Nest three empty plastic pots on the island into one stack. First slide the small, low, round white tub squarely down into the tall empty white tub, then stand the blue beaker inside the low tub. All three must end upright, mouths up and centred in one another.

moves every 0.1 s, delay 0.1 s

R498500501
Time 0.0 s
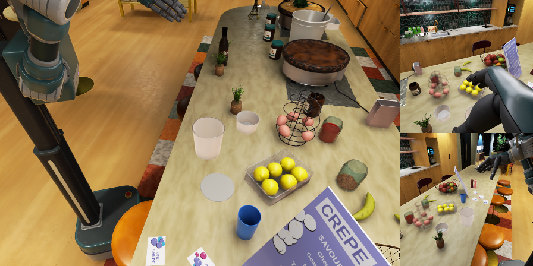C543 R477565467557576531562485423096t515488623i521606624m504606625r487607622l472604602e424533390

Rm500498500
Ri498500500m500481499r500489501l500498501
Ri496500500m500456485r500458494l502476507
Ri495500500m502444462r502436467l506446496
Rm502457456r503448447l507438468
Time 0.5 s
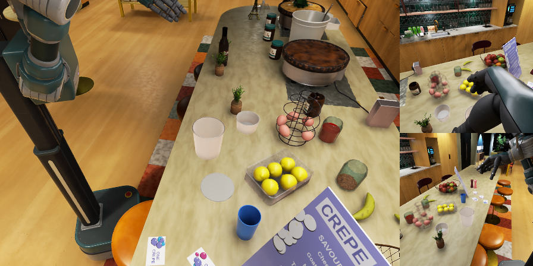C543 R477566467556576531563485423087t515488623i518605624m504574618r487579621l473590608e424533390

Ri498500500m502481468r502475456l504461454
Rl502488462
Rm500499494
Rm500500495r500501495l501500494
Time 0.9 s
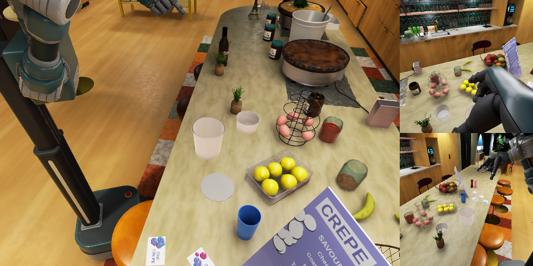C543 R477566467556576531563485423072t515488623i516605624m506544579r490539571l478539563e424533390

R499499502l500500498
R501500504499498500500
R505502508499495501500
R509504512498493502500e514509500
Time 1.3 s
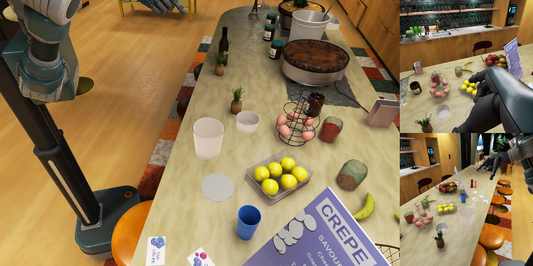C543 R478566468556577532564485425072t515488623i516605624m506544574r490540567l478539560e425533390

R513505515497490503500e520514501
R517507518497487503500e522517501
R521509520497485502500e525520501
R524511522496484502500e528524502
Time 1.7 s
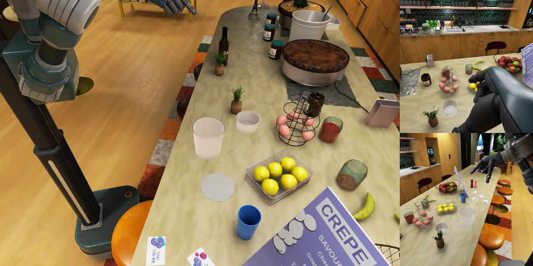C543 R485569475546581537576485437072t515488623i516605624m506544574r490540567l478539560e432538391

R529513522495482502500e529529502
R533515520495481501500e530534501
R536518516495482499500e530538500
R539522512494483497500e528542499
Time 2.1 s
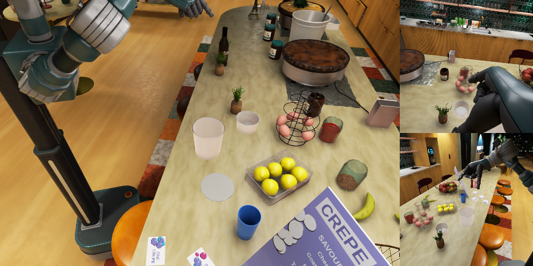C543 R498575484533585542591484461072t515488623i516605624m506544574r490540567l478539560e445550393

R542526508493483496500e526545499
R544530504492484495500e523547497
R545534498492486495500e521549499
R544539492491488494500e517551497
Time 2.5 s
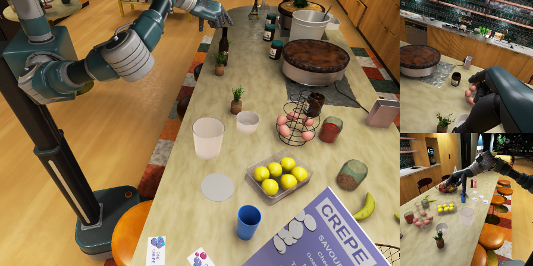C543 R517588487527588539596476487072t515488623i516605624m506544574r490540567l478539560e456568393

R543543487490489493500e512549495
R541546483489491493500e508547495
R537547479488492494500e506545497
R532548477488494494500e503542496
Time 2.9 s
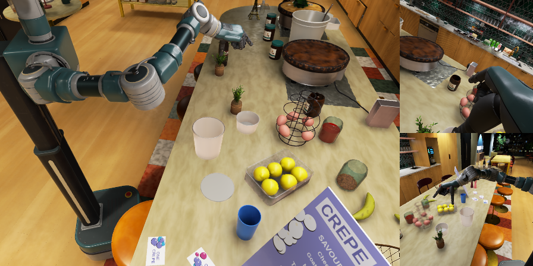C543 R536607480530591529594467506072t515488623i516605624m506544574r490540567l478539560e462589392

R527546477488495494500
R522543478489496495500e498534496
R517537479490496496500e499533499
R513532482492497498500e497524497
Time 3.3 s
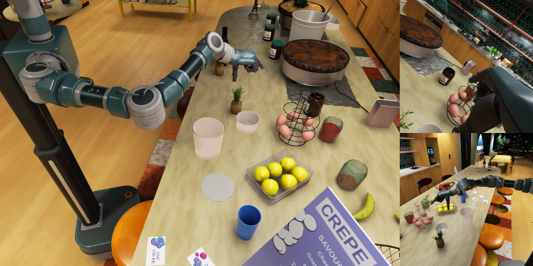C543 R548627469534593516591463520072t515488623i516605624m506544574r490540567l478539560e462605389

R508522486494498498500e497516497
R504515491495499498500e498512499
R501508496
hold
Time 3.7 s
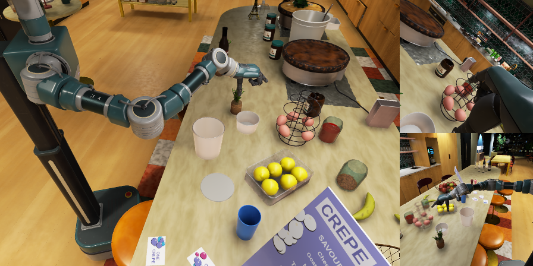C543 R553636463537593509589462526072t515488623i516605624m506544574r490540567l478539560e461613388

hold
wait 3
R497498502
hold
hold
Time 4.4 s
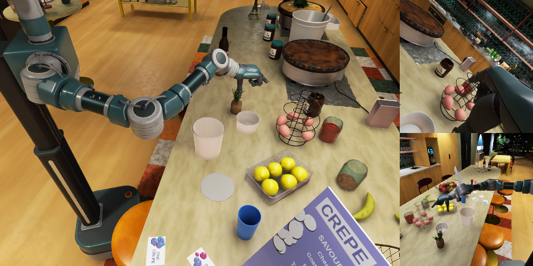C543 R552636463537593509589462526072t515488623i516605624m506544574r490540567l478539560e461613388

hold
R498506501500500502500t500504501i500496501
R499515501499500504500t500510501i499491501
R500525501498500507500t500511501i500489501
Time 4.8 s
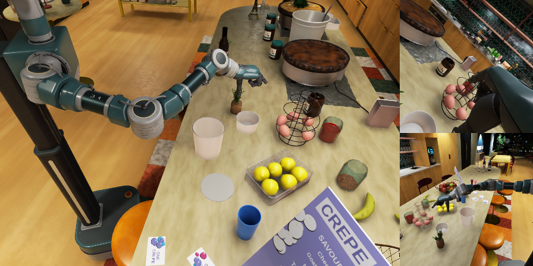C543 R552638463535593509590464526069t515490624i516603625m506544574r490540567l478539560e461613388

R500532501497500511500t500513500i500487500
R500537501496500514500t500512500i500487500
R501538502495500515500t500504500i500495500r500500499
R501538502496500514500t500515500i500485500m500500498r500500498l501500498
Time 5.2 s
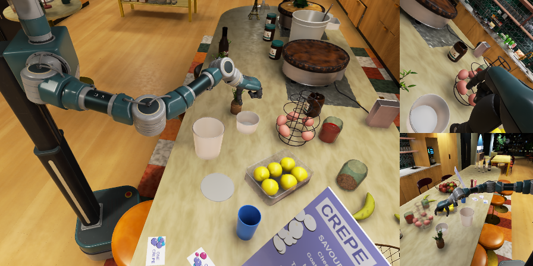C543 R552653463518598504595482527045t515505624i515587625m506544574r490540567l478539560e462615394

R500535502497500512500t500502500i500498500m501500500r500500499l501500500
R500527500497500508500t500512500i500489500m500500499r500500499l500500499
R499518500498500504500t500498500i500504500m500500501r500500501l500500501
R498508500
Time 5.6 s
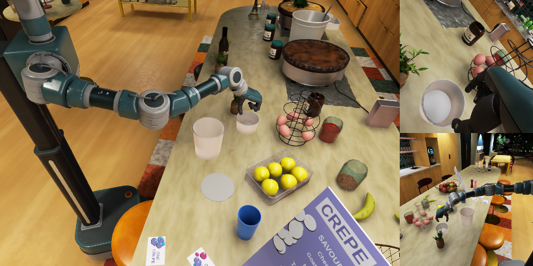C543 R552667464502600499596499528032t515514625i515578625m506544573r490540565l479539559e463617403

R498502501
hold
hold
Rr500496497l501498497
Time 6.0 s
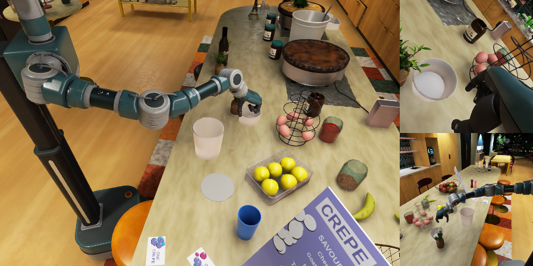C543 R552669463501600499596499528038t515511625i515583625m506544574r490540566l479539560e463618404

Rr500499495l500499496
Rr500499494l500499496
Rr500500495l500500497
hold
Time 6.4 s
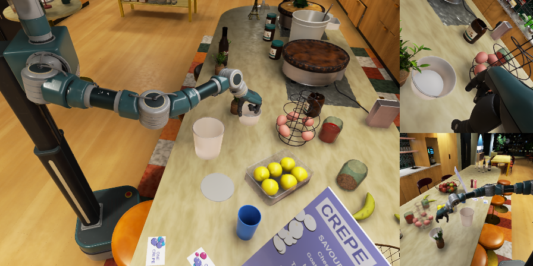C543 R552669464501600499596499528038t515510625i515583625m506544574r490539561l478538556e463618404

hold
hold
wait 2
R500496507
R503493514500499500500
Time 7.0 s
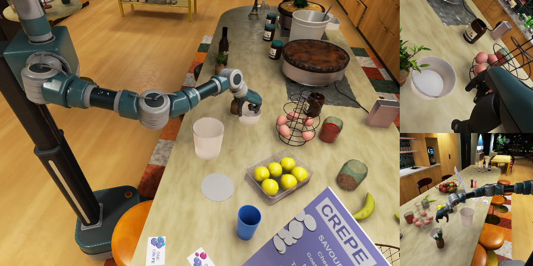C543 R552669464501600499596499528038t515510625i515583625m506544574r490538559l478538554e463618404

R506489522500498499500
R507487528500496499500
R508485531500496498500
R508486530501496498500
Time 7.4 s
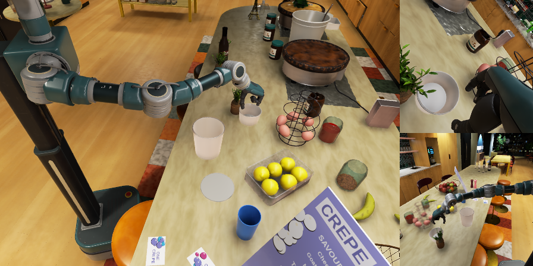C543 R556664474502600499595498532038t515510625i515583625m506544574r490538559l478538554e464615415

R506488524
R503492516500499499500
R501495508
hold
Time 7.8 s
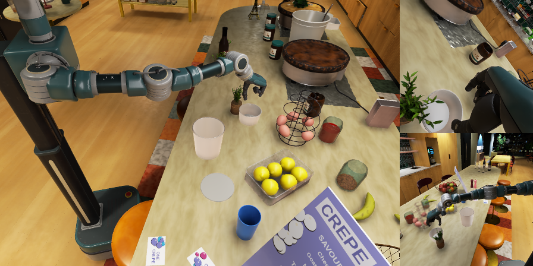C543 R559660483504600500594497535038t515510625i515583625m506544574r490538559l478538554e463610431

hold
hold
hold
hold
R494500500
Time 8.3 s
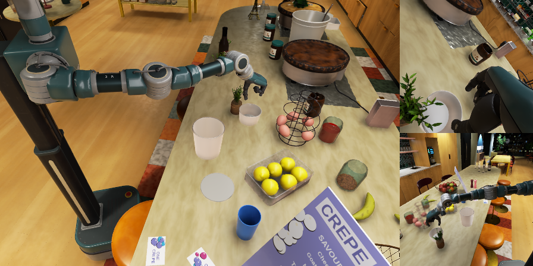C543 R560660483504600500594497535038t515510625i515583625m506544574r490538559l478538554e463610433

hold
hold
hold
hold
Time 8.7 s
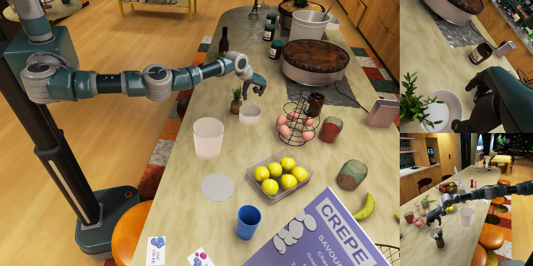C543 R559660483504600500594497535038t515510625i515583625m506544574r490538559l478538554e463611430

hold
R497504500e499505505
R497512500e499514505
R497520500e499521505
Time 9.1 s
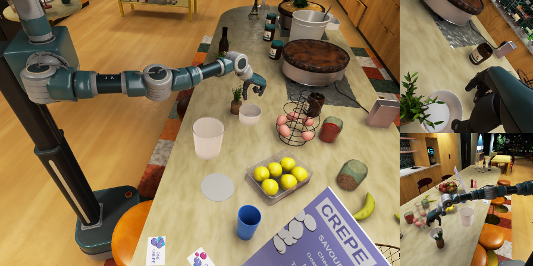C543 R559661483504600500594496535038t515510625i515583625m506544574r490538559l478538554e463611431

R497524500e499523505
R497523501e499521505
R497520501e499520504
R497513500e500518503
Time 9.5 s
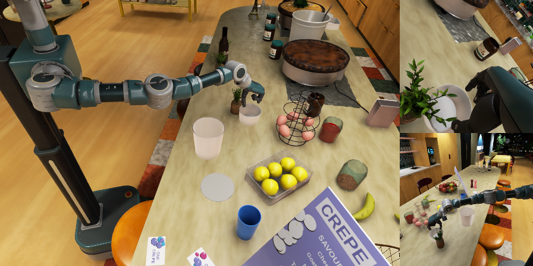C543 R559671483504600500594497535038t515510625i515583625m506544574r490538559l478538554e463621431

R497506499
R497500500
hold
hold
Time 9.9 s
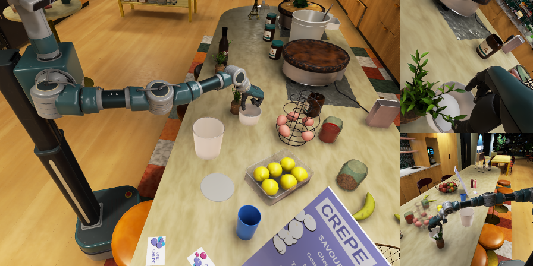C543 R559675483504600500594497535038t515510625i515583625m506544574r490538559l478538554e463625431

hold
R497507500
R498514501
R498516501
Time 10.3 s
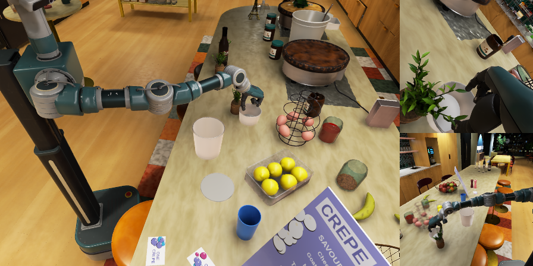C543 R559677483504600500594497535038t515510625i515583625m506544574r490538559l478538554e463627433

R497514501
R496514500
R497513499
R496514499i500502500
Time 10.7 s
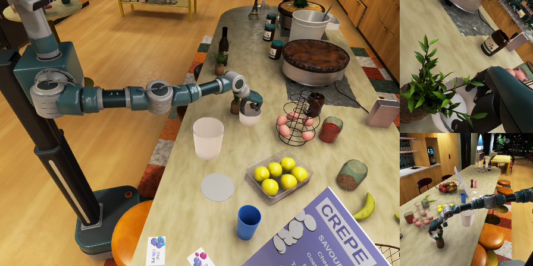C543 R559683484504600500594496535036t515512625i515581625m506544574r490538559l478538554e462628436

R496516499
R497510499t500495500i500503500
hold
hold
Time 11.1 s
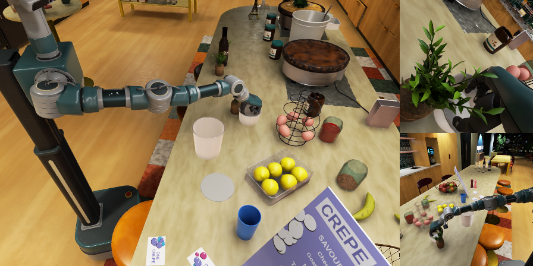C543 R559687484504600500594496535031t515516625i515578625m506544574r490538559l478538554e461630438

hold
R497495499
R497488498
R496479493
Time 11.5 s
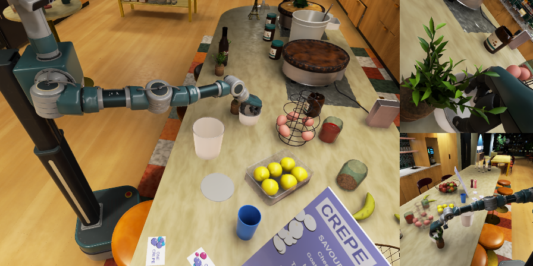C543 R559687483504600500594497535030t515515625i515578625m506544574r490538559l478538554e461630437

R496473486
R496468478
R496465473
R493463470500499501500
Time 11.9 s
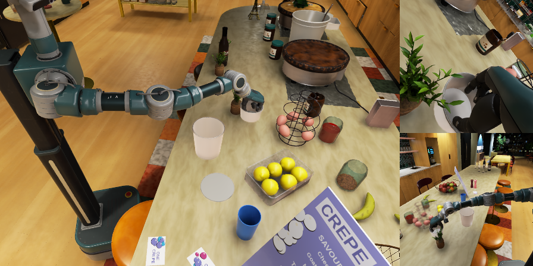C543 R559677478504600500594496535030t515515625i515578625m506544574r490538559l478538554e464627424

R489461469
R484461471
R479462472e498491463
R473466473499499501500e494495462
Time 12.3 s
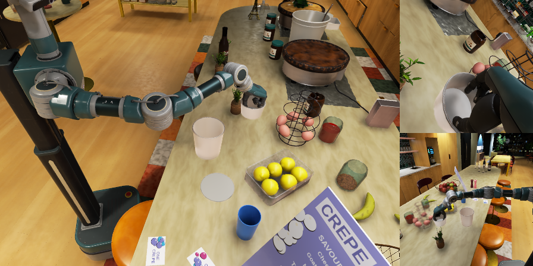C543 R555658462504600500593497535030t515515625i515578625m506544574r490538559l478538554e464621401

R468472474499499502500
R462479474
R458486474
R455494475500499502500
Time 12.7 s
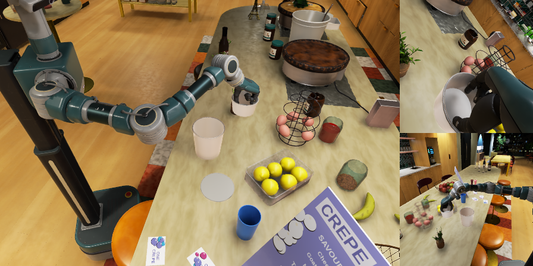C543 R543648452503600499593498536030t515515625i515578625m506544574r490538559l478538554e461620387

R454499477
R456501478
R459502480
R464502483
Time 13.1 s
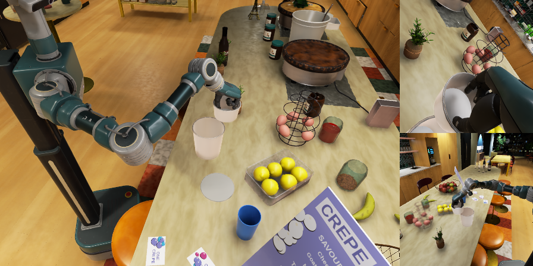C543 R524646440502600499593499537030t515515625i515578625m506544574r490538559l478538554e452621368

R470502486
R478501490499500502500
R485500494
R492500498
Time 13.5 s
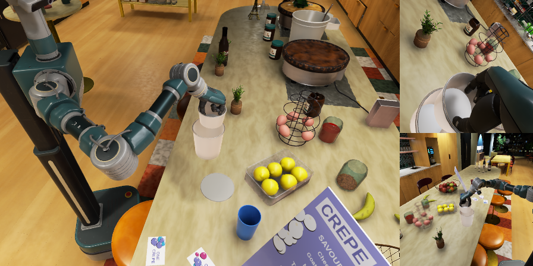C543 R510647433501600498593500537030t515515625i515578625m506544574r490538559l478538554e444621357

hold
hold
R499499501
hold
hold
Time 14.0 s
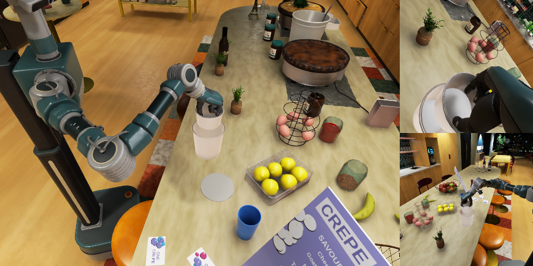C543 R509647432500600498593501537030t515515625i515578625m506544574r490538559l478538554e443621357

R500499501
R501499501
hold
hold
hold
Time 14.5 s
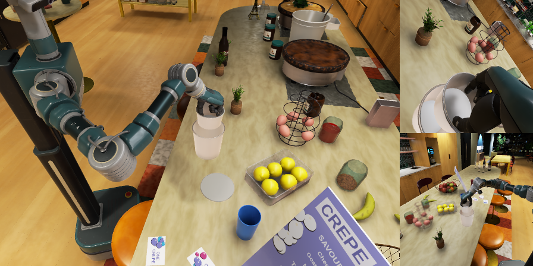C543 R510647432500600498593501537030t515515625i515578625m506544574r490538559l478538554e444621357

R498505499
R498513497
R498522497
R498528499
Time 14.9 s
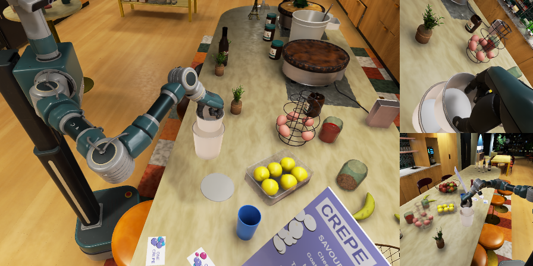C543 R510651431500600498593501537030t515515625i515578625m506544574r490538559l478538554e443622356

R498531501
R499532501
R499532500498500498500
R498532500495500498500
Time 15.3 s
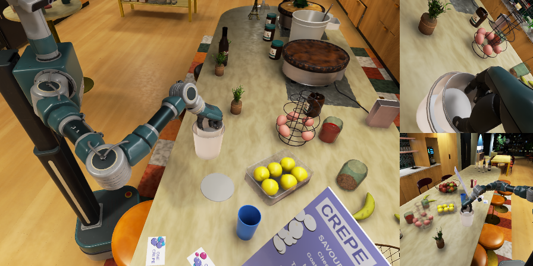C543 R510665431500600498593501537030t515515625i515578625m506544574r490538559l478538554e441627355

R498528501494500498500
R499523502495500498500
R499518502497500498500
R499514501498500498500
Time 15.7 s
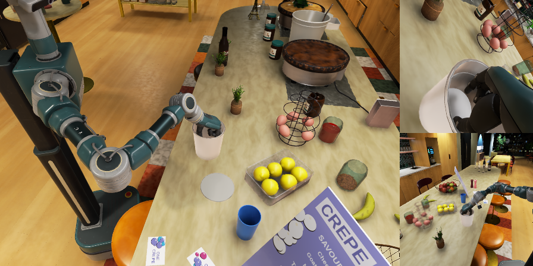C543 R510677431504599490593500537030t516515625i515578625m506544574r490538559l478538554e441631356

R498513500
R498512501499498500500
R499509501499492500500
R499506501500488500500
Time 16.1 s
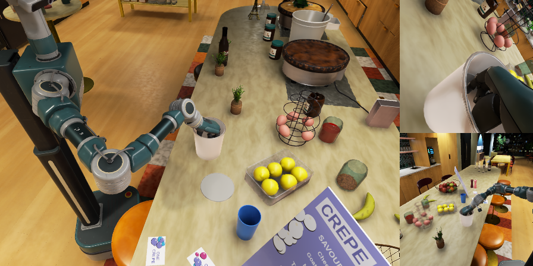C543 R510682431505599489592500539030t516515625i515578625m506544574r490538559l478538554e441633356

R499505500500498500500
R499505500500511500500
R499505501500517500500
R499505501500516500500
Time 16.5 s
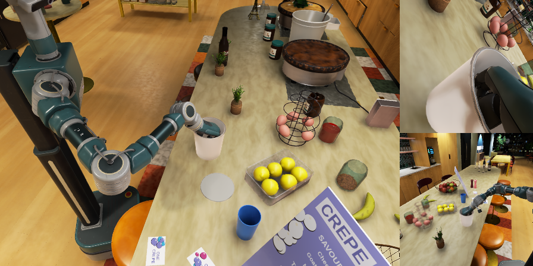C543 R510685431504599489594500533030t516515625i516578625m506544574r490538559l478538554e441634357

R498505501499503500500
R498506501499491500500
R499505500500491500500
R499503500500496500500
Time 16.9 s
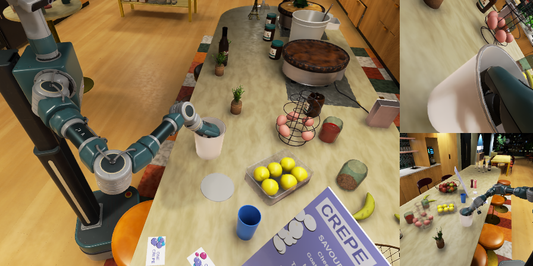C543 R510686431505599489594500535029t516516625i515578625m506544574r490538559l478538554e441635357

hold
hold
R498502500t499501500i500499500r500502507l500501505
Rt500511498i501489498m500500499r500503505l500501504
Rt501521496i502480496m500500497r500503502l501502501
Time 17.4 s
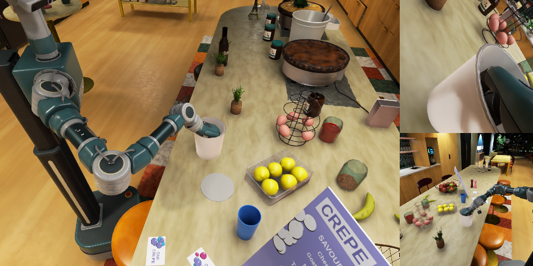C543 R510687431505599489593499536028t515517625i515577625m506544574r490539563l478538557e440635356

Rt502526493i503475493r500500497l501501497
R498498501t499494501i499506501m500500501r500500502l500500502
R499495501r500500502l500499502
R499490501r500501503
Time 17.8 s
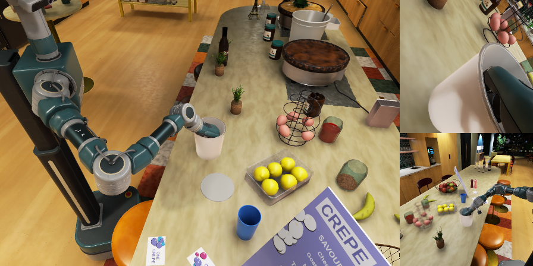C543 R510687431504599489593500537006t516532622i517563623m506543573r490540564l479539557e440635356

R499484501i499506501m500500501r500500502l500500501
R498479500
R499476500
R499481501
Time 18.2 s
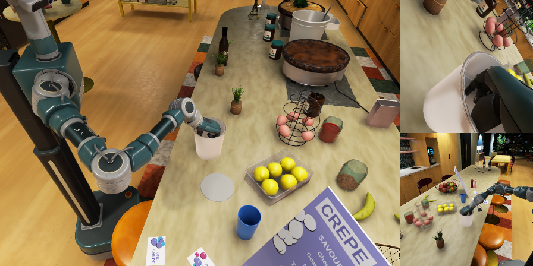C543 R510679430505599489593500537024t515520624i515574625m506543574r490540566l478539559e441633356

R498491502
hold
R499499501
hold
R499495501t501494500i500506500
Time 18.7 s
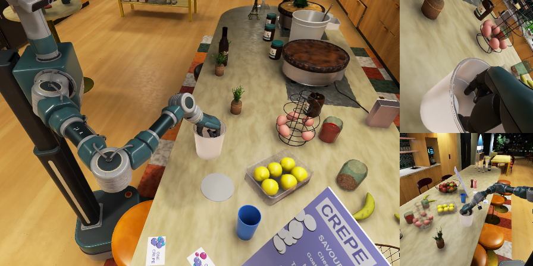C543 R510676431505599489593500537024t515520624i515574625m506543574r490540566l478539559e441631356

R499489501t501489500i500512500
R499479501t500484500i500516500
R498468501t500483500i500517500
R498459500i500511500
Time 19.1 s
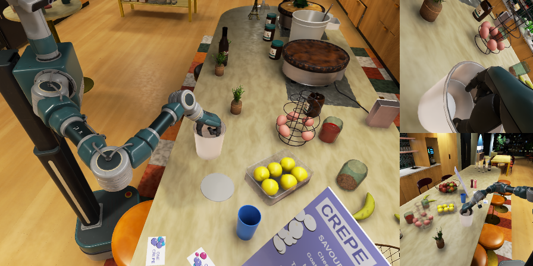C543 R510671431505599489593500537039t515510624i515585625m506543574r490540566l478539559e441630356

R499452498
R503454489
R508464474
R512478460
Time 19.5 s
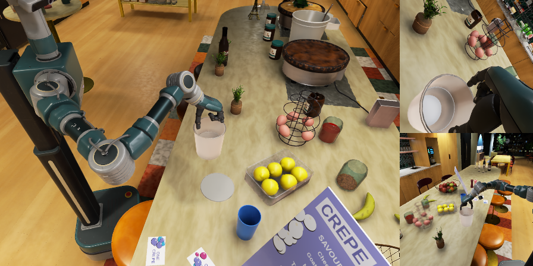C543 R510652429505599489593500537057t515498624i515596625m506543574r490540566l478539559e443623356

R514490452500503500500
R514497450499507500500
R515499451498511500500
R515499453498514500500e492495493
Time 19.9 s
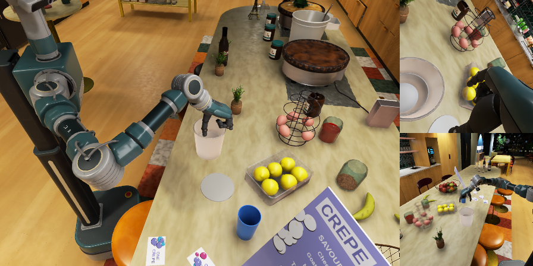C543 R517647409504599488595500532057t515498624i515596625m506543574r490540566l478539559e436621350

R514500455497516500500e493494494
R513500457497517500500e496498497
R512499459497518500500
R511499461498518500500
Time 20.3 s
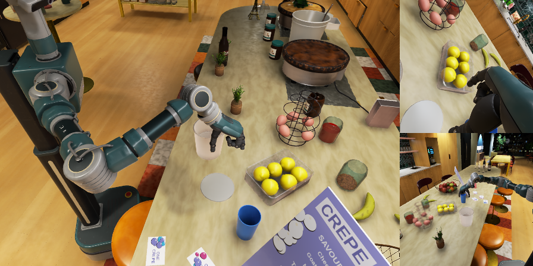C543 R524647388500599484600501510057t515498624i515596625m506543574r490540566l478539559e433619347

R512499462497517499500
R512499460497517500500
R513499459497518500500
R513500457497517500500
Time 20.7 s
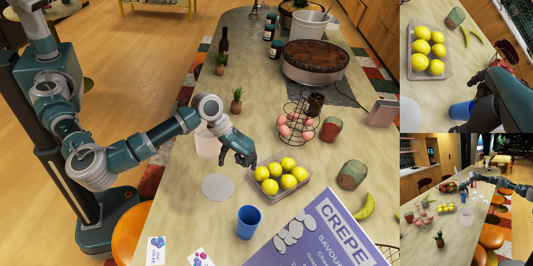C543 R530647370495598482599502483057t515498624i515596625m506543574r490540566l478539559e435619348

R514501454497516499500
R513505456498513499500
R511512464498509500500
R507516475499505500500
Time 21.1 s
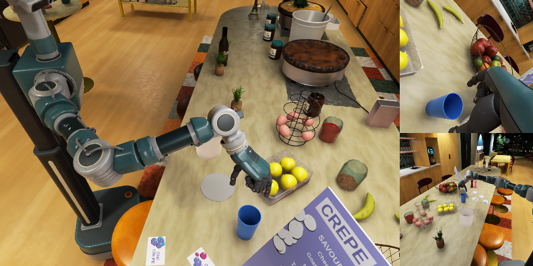C543 R536648351491598481592501460057t515498624i515596625m506543574r490540566l478539559e438618352

R503517488499502499500
R499512497
R498505500
hold
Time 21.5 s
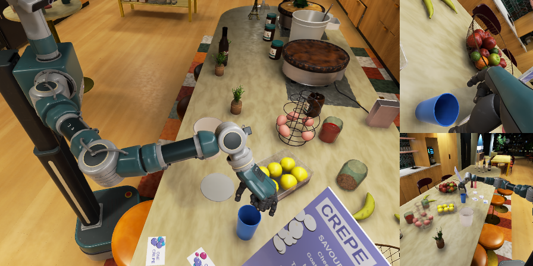C543 R539655343490597480590500456057t515498624i515596625m506543574r490540566l478539559e439620352

hold
hold
hold
R498504502
R497510502
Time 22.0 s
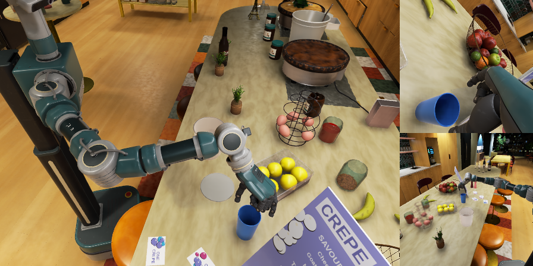C543 R539655343490597480590500456057t515498624i515596625m506543574r490540566l478539559e439620352

R497516501
R498519500
R498520501
R498517501
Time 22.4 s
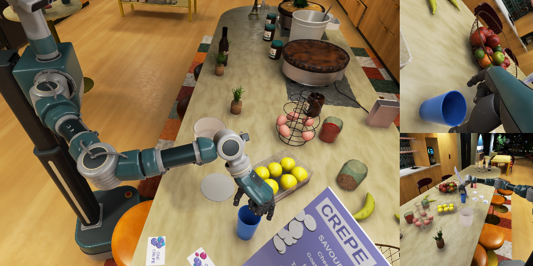C543 R538663343490597480590500456057t515498624i515596625m506543574r490540566l478539559e438623352

R498513501
R498510501
hold
R498501500
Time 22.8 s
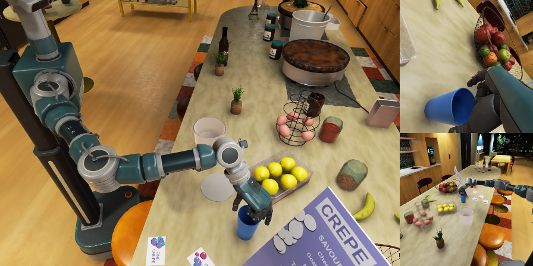C543 R538669343490597480590500456057t515498624i515596625m506543574r490540566l478539559e438624351

hold
hold
Rt500503500i500497500
Rt500506500i500495500
Ri500495500
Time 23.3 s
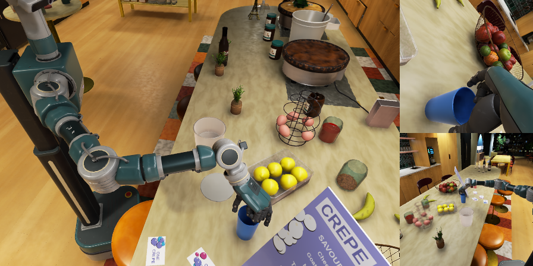C543 R538669343490597480590500456053t515501624i515593625m506543574r490540566l478539559e438625351

Rt500505500i500495500
Rt500505500i500495500
Rt500505500i500495500
Rt500505500i500495500
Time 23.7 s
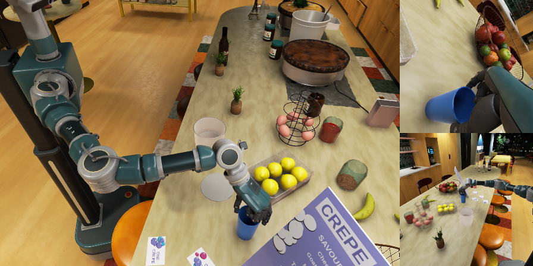C543 R538669343490597480590500456045t515506624i515587625m506543574r490540566l478539559e438625351

Rt500505500i500495500
Rt500501500i500499500
Rt500505500i500495500m500500499r500500499
Rt500509500i500491500m500500497r500500497l501501498
Rt500512500i501488500
Rm500500497r500500497l501501497
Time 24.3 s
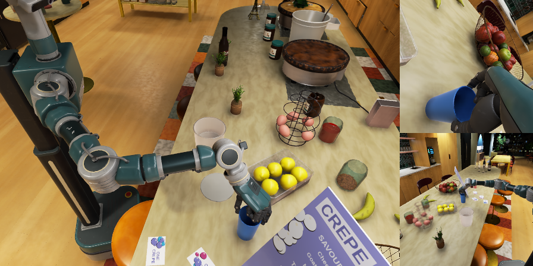C543 R538669343490597480590500456040t515509624i515584625m506544572r490540565l479539558e438625351

Rt500513499i501488499m500500497r500500497
Rt501512499m500500497r500500497l500500498
Rm500500497r500500497l500500498
Rm500500497r500500497l500500498
R499497501
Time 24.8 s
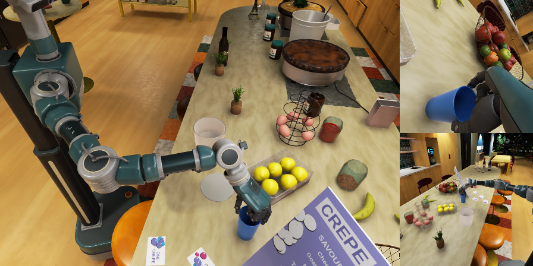C543 R538669343490597480590500456040t515509624i515584625m506544568r490540561l479540555e438625351

R499491501m500500497r500501497l500501498
R498483502
R498471502
R498461502m500501498r499501499l500501498
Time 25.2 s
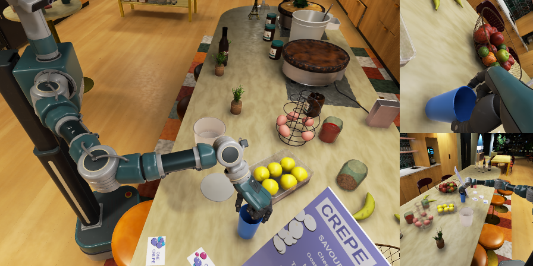C543 R538666343490597480590500456040t515509624i515583625m506544565r491541558l479541553e438624351

R497453506
R495450512500498500500
R492452522500495500500r500501499
R488458532500493500500
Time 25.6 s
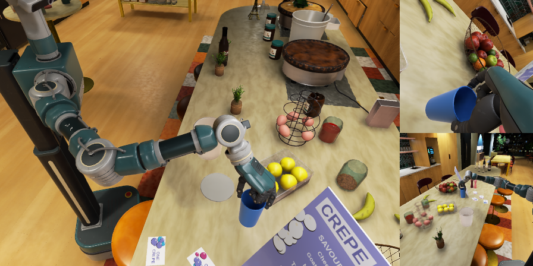C543 R537644347491597480591500458040t515509624i515583625m506545563r490542557l478542551e439616352

R485468541500490500500
R484476547500487501500
R483484550500484501500
R483490552500483500500
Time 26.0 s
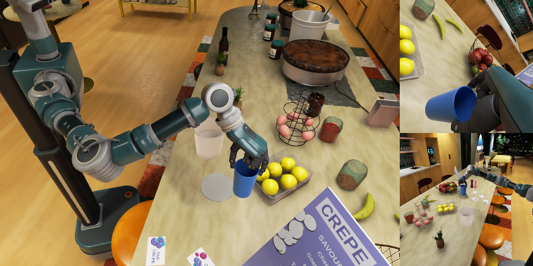C543 R532633362493597479596500471040t515509624i515583625m506545563r490542556l478542551e439614352

R482495551500482500500
R482498550500482500500
R482500550500482500500
R482501551501482501500
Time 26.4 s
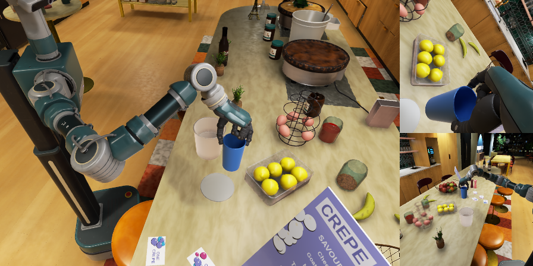C543 R525630384500597477600500497040t515509624i515583625m506545563r490542556l478542551e438614351

R482501552501483501500
R482500553500484500500
R482499553500485500500
R482500551501488500500
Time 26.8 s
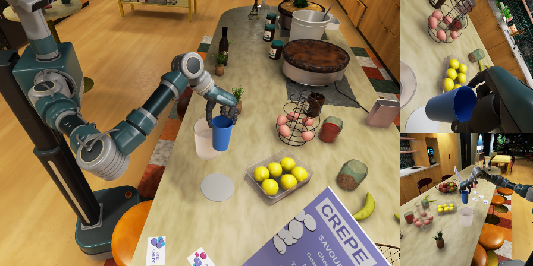C543 R517630409506597477597500525040t515509624i515583625m506545563r490542556l478542551e442615355

R484500546501492500500
R486500540500495501500
R489499531500497500500e510497512
R492499521e506496508
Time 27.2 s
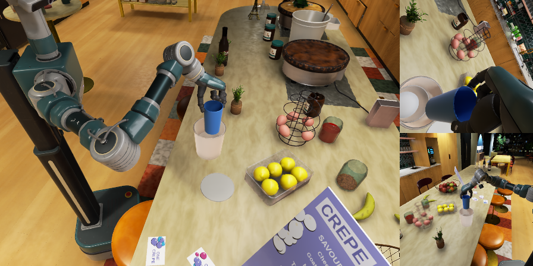C543 R511631426508597479593500536040t515509624i515583625m506545563r490542556l478542551e447615361

R495499510
R498500503
hold
hold
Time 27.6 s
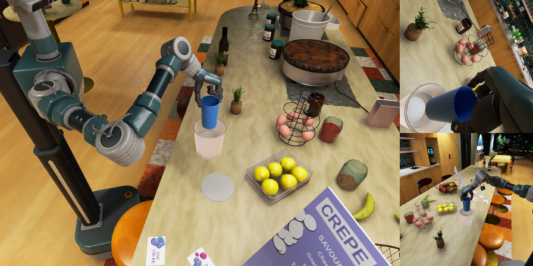C543 R509631431509597479593500537040t515509624i515583625m506545563r490542556l478542551e449614363

R499505502
R500513503
R500523502
R500530501
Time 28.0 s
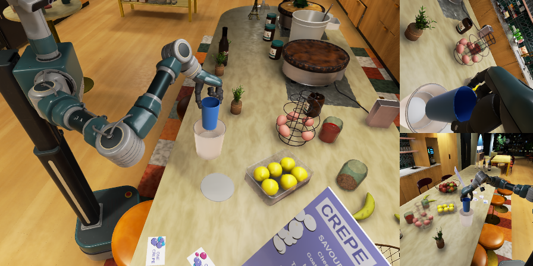C543 R509633432508597479593500537040t515509624i515583625m506545563r490542556l478542551e449615363

R499536501
R498538501
R498537501
R499533501
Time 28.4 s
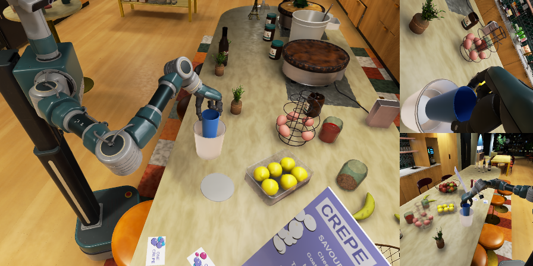C543 R510649432508597479593500537040t515509624i515583625m506545563r490542556l478542551e447621361

R499526501
R498520501
R498516501
R498512501
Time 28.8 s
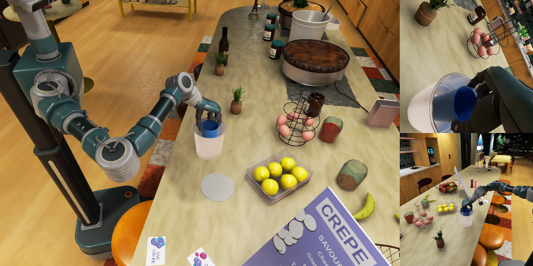C543 R510661432508597479593500537040t515509624i515583625m506545563r490542556l478542551e445626360

R499507501
hold
hold
hold
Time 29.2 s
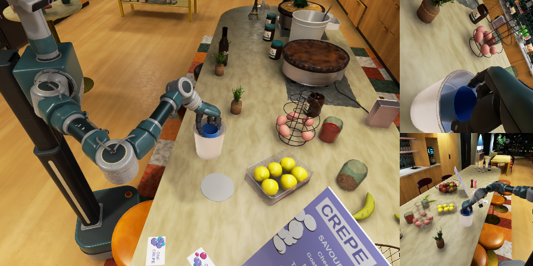C543 R510665432508597479593500537040t515509624i515583625m506545563r490542556l478542551e445627359

R498500501
R498502501
R499504501
R499505501
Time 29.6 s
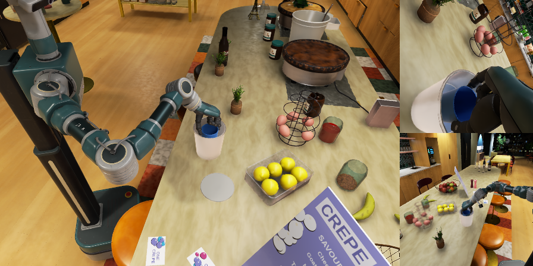C543 R510665432509597479593500537040t515509624i515583625m506545563r490542556l478542551e445627359

R499505501
R498505501
R498505500
R499499501
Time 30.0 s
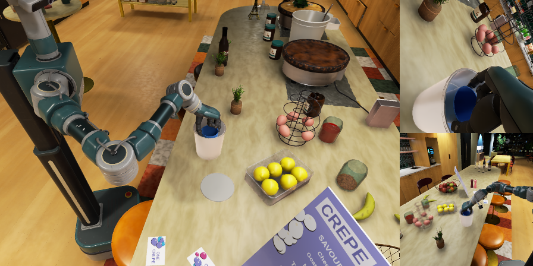C543 R510667432509597479593500537040t515509624i515583625m506545563r490542556l478542551e445628359

hold
hold
hold
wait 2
Rt501511500i501490500r500501500
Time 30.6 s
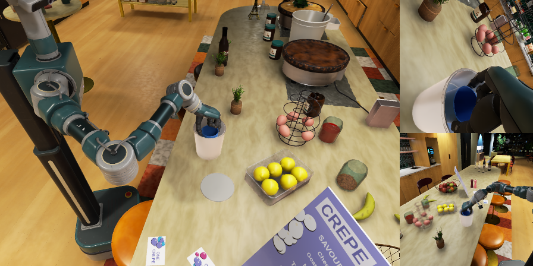C543 R510667432508597479593500537041t515508624i515584625m506545563r490543556l478542551e445628359

Rt500504500i500496500
Rt500499500i500501500r500499500
R498500500t500499500i500501500r500499500
Rt500498500i500502500
Rt500498500i500502500
R499499501t500496500i500505500m500500501
Rt500496500i500505500m500499505r500498503l500499501
Rm500500506r500499506l500498505
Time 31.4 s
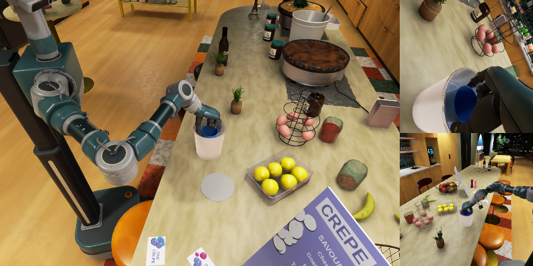C543 R510667432508597479593500537046t515505624i515587625m506545563r490542556l478542551e445628359

Rm500500506r500499505l500499504
Rm500500506r500500503l501499506
Rm500499505r500500502
Rr500500502l501499504
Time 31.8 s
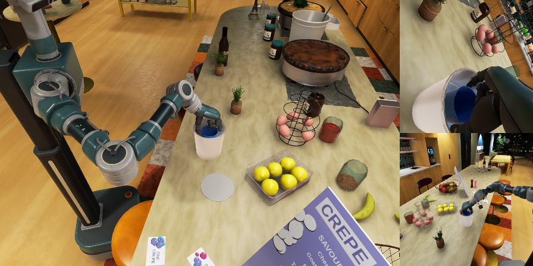C543 R510667432508597479593500537050t515503624i515591625m506544570r490540562l478540555e445628359

Rm500500502r500500502l500500502
Rr500500502
Rr500500502l500500501
R499494501r500500502
R499488501
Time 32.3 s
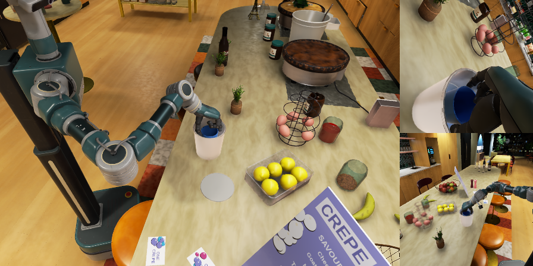C543 R510667432508597479593500537050t515503624i515591625m506544574r490540565l479539559e445628359

R498481501
R498476501
R498467501500500499500
R497460501500500497500
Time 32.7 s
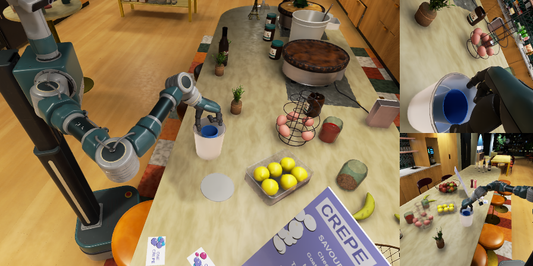C543 R510658432509597479593500537050t515503624i515591625m506544574r490540566l479539560e445625360

R494459500501500491500
R491462500502500486500
R486466498502500484500
R483470499502500484500
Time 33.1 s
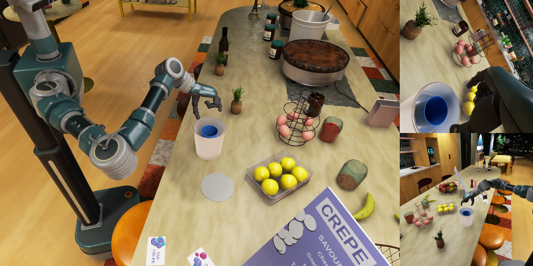C543 R508641432523595481592485537050t515503624i515591625m506544574r490540566l479539560e444621358

R483476499501500487500
R486484500501500492500
R492492500
R497497500500500499500
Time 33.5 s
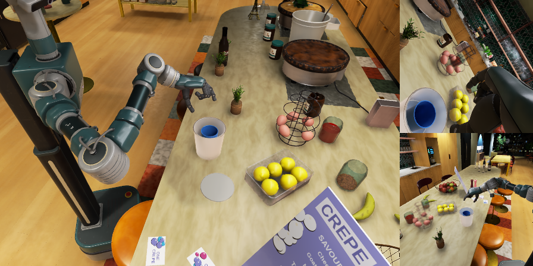C543 R502632431539591484588469536050t515503624i515591625m506544574r490540566l479539560e440619353

R498499501
hold
hold
hold
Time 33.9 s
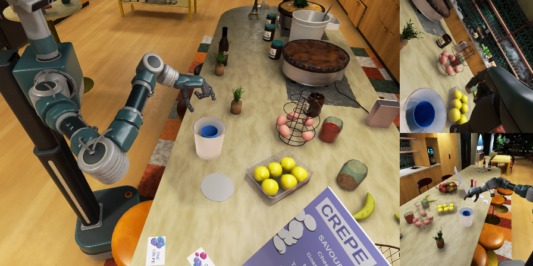C543 R502632431539590483588468536050t515503624i515591625m506544574r490540566l479539560e440619353

hold
hold
hold
hold
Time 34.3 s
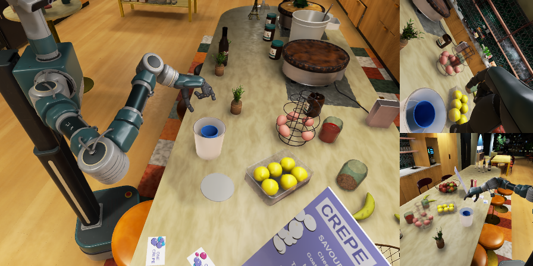C543 R502632431539590483588469536050t515503624i515591625m506544574r490540566l479539560e440619353

hold
hold
hold
hold
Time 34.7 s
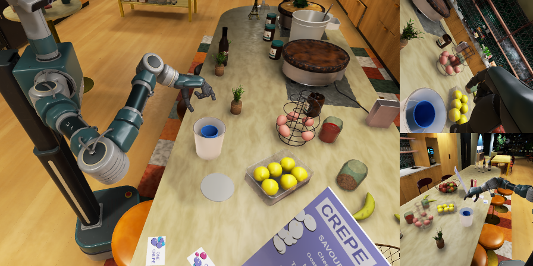C543 R502632431539590483588469536050t515503624i515591625m506544574r490540566l479539560e440619353

done
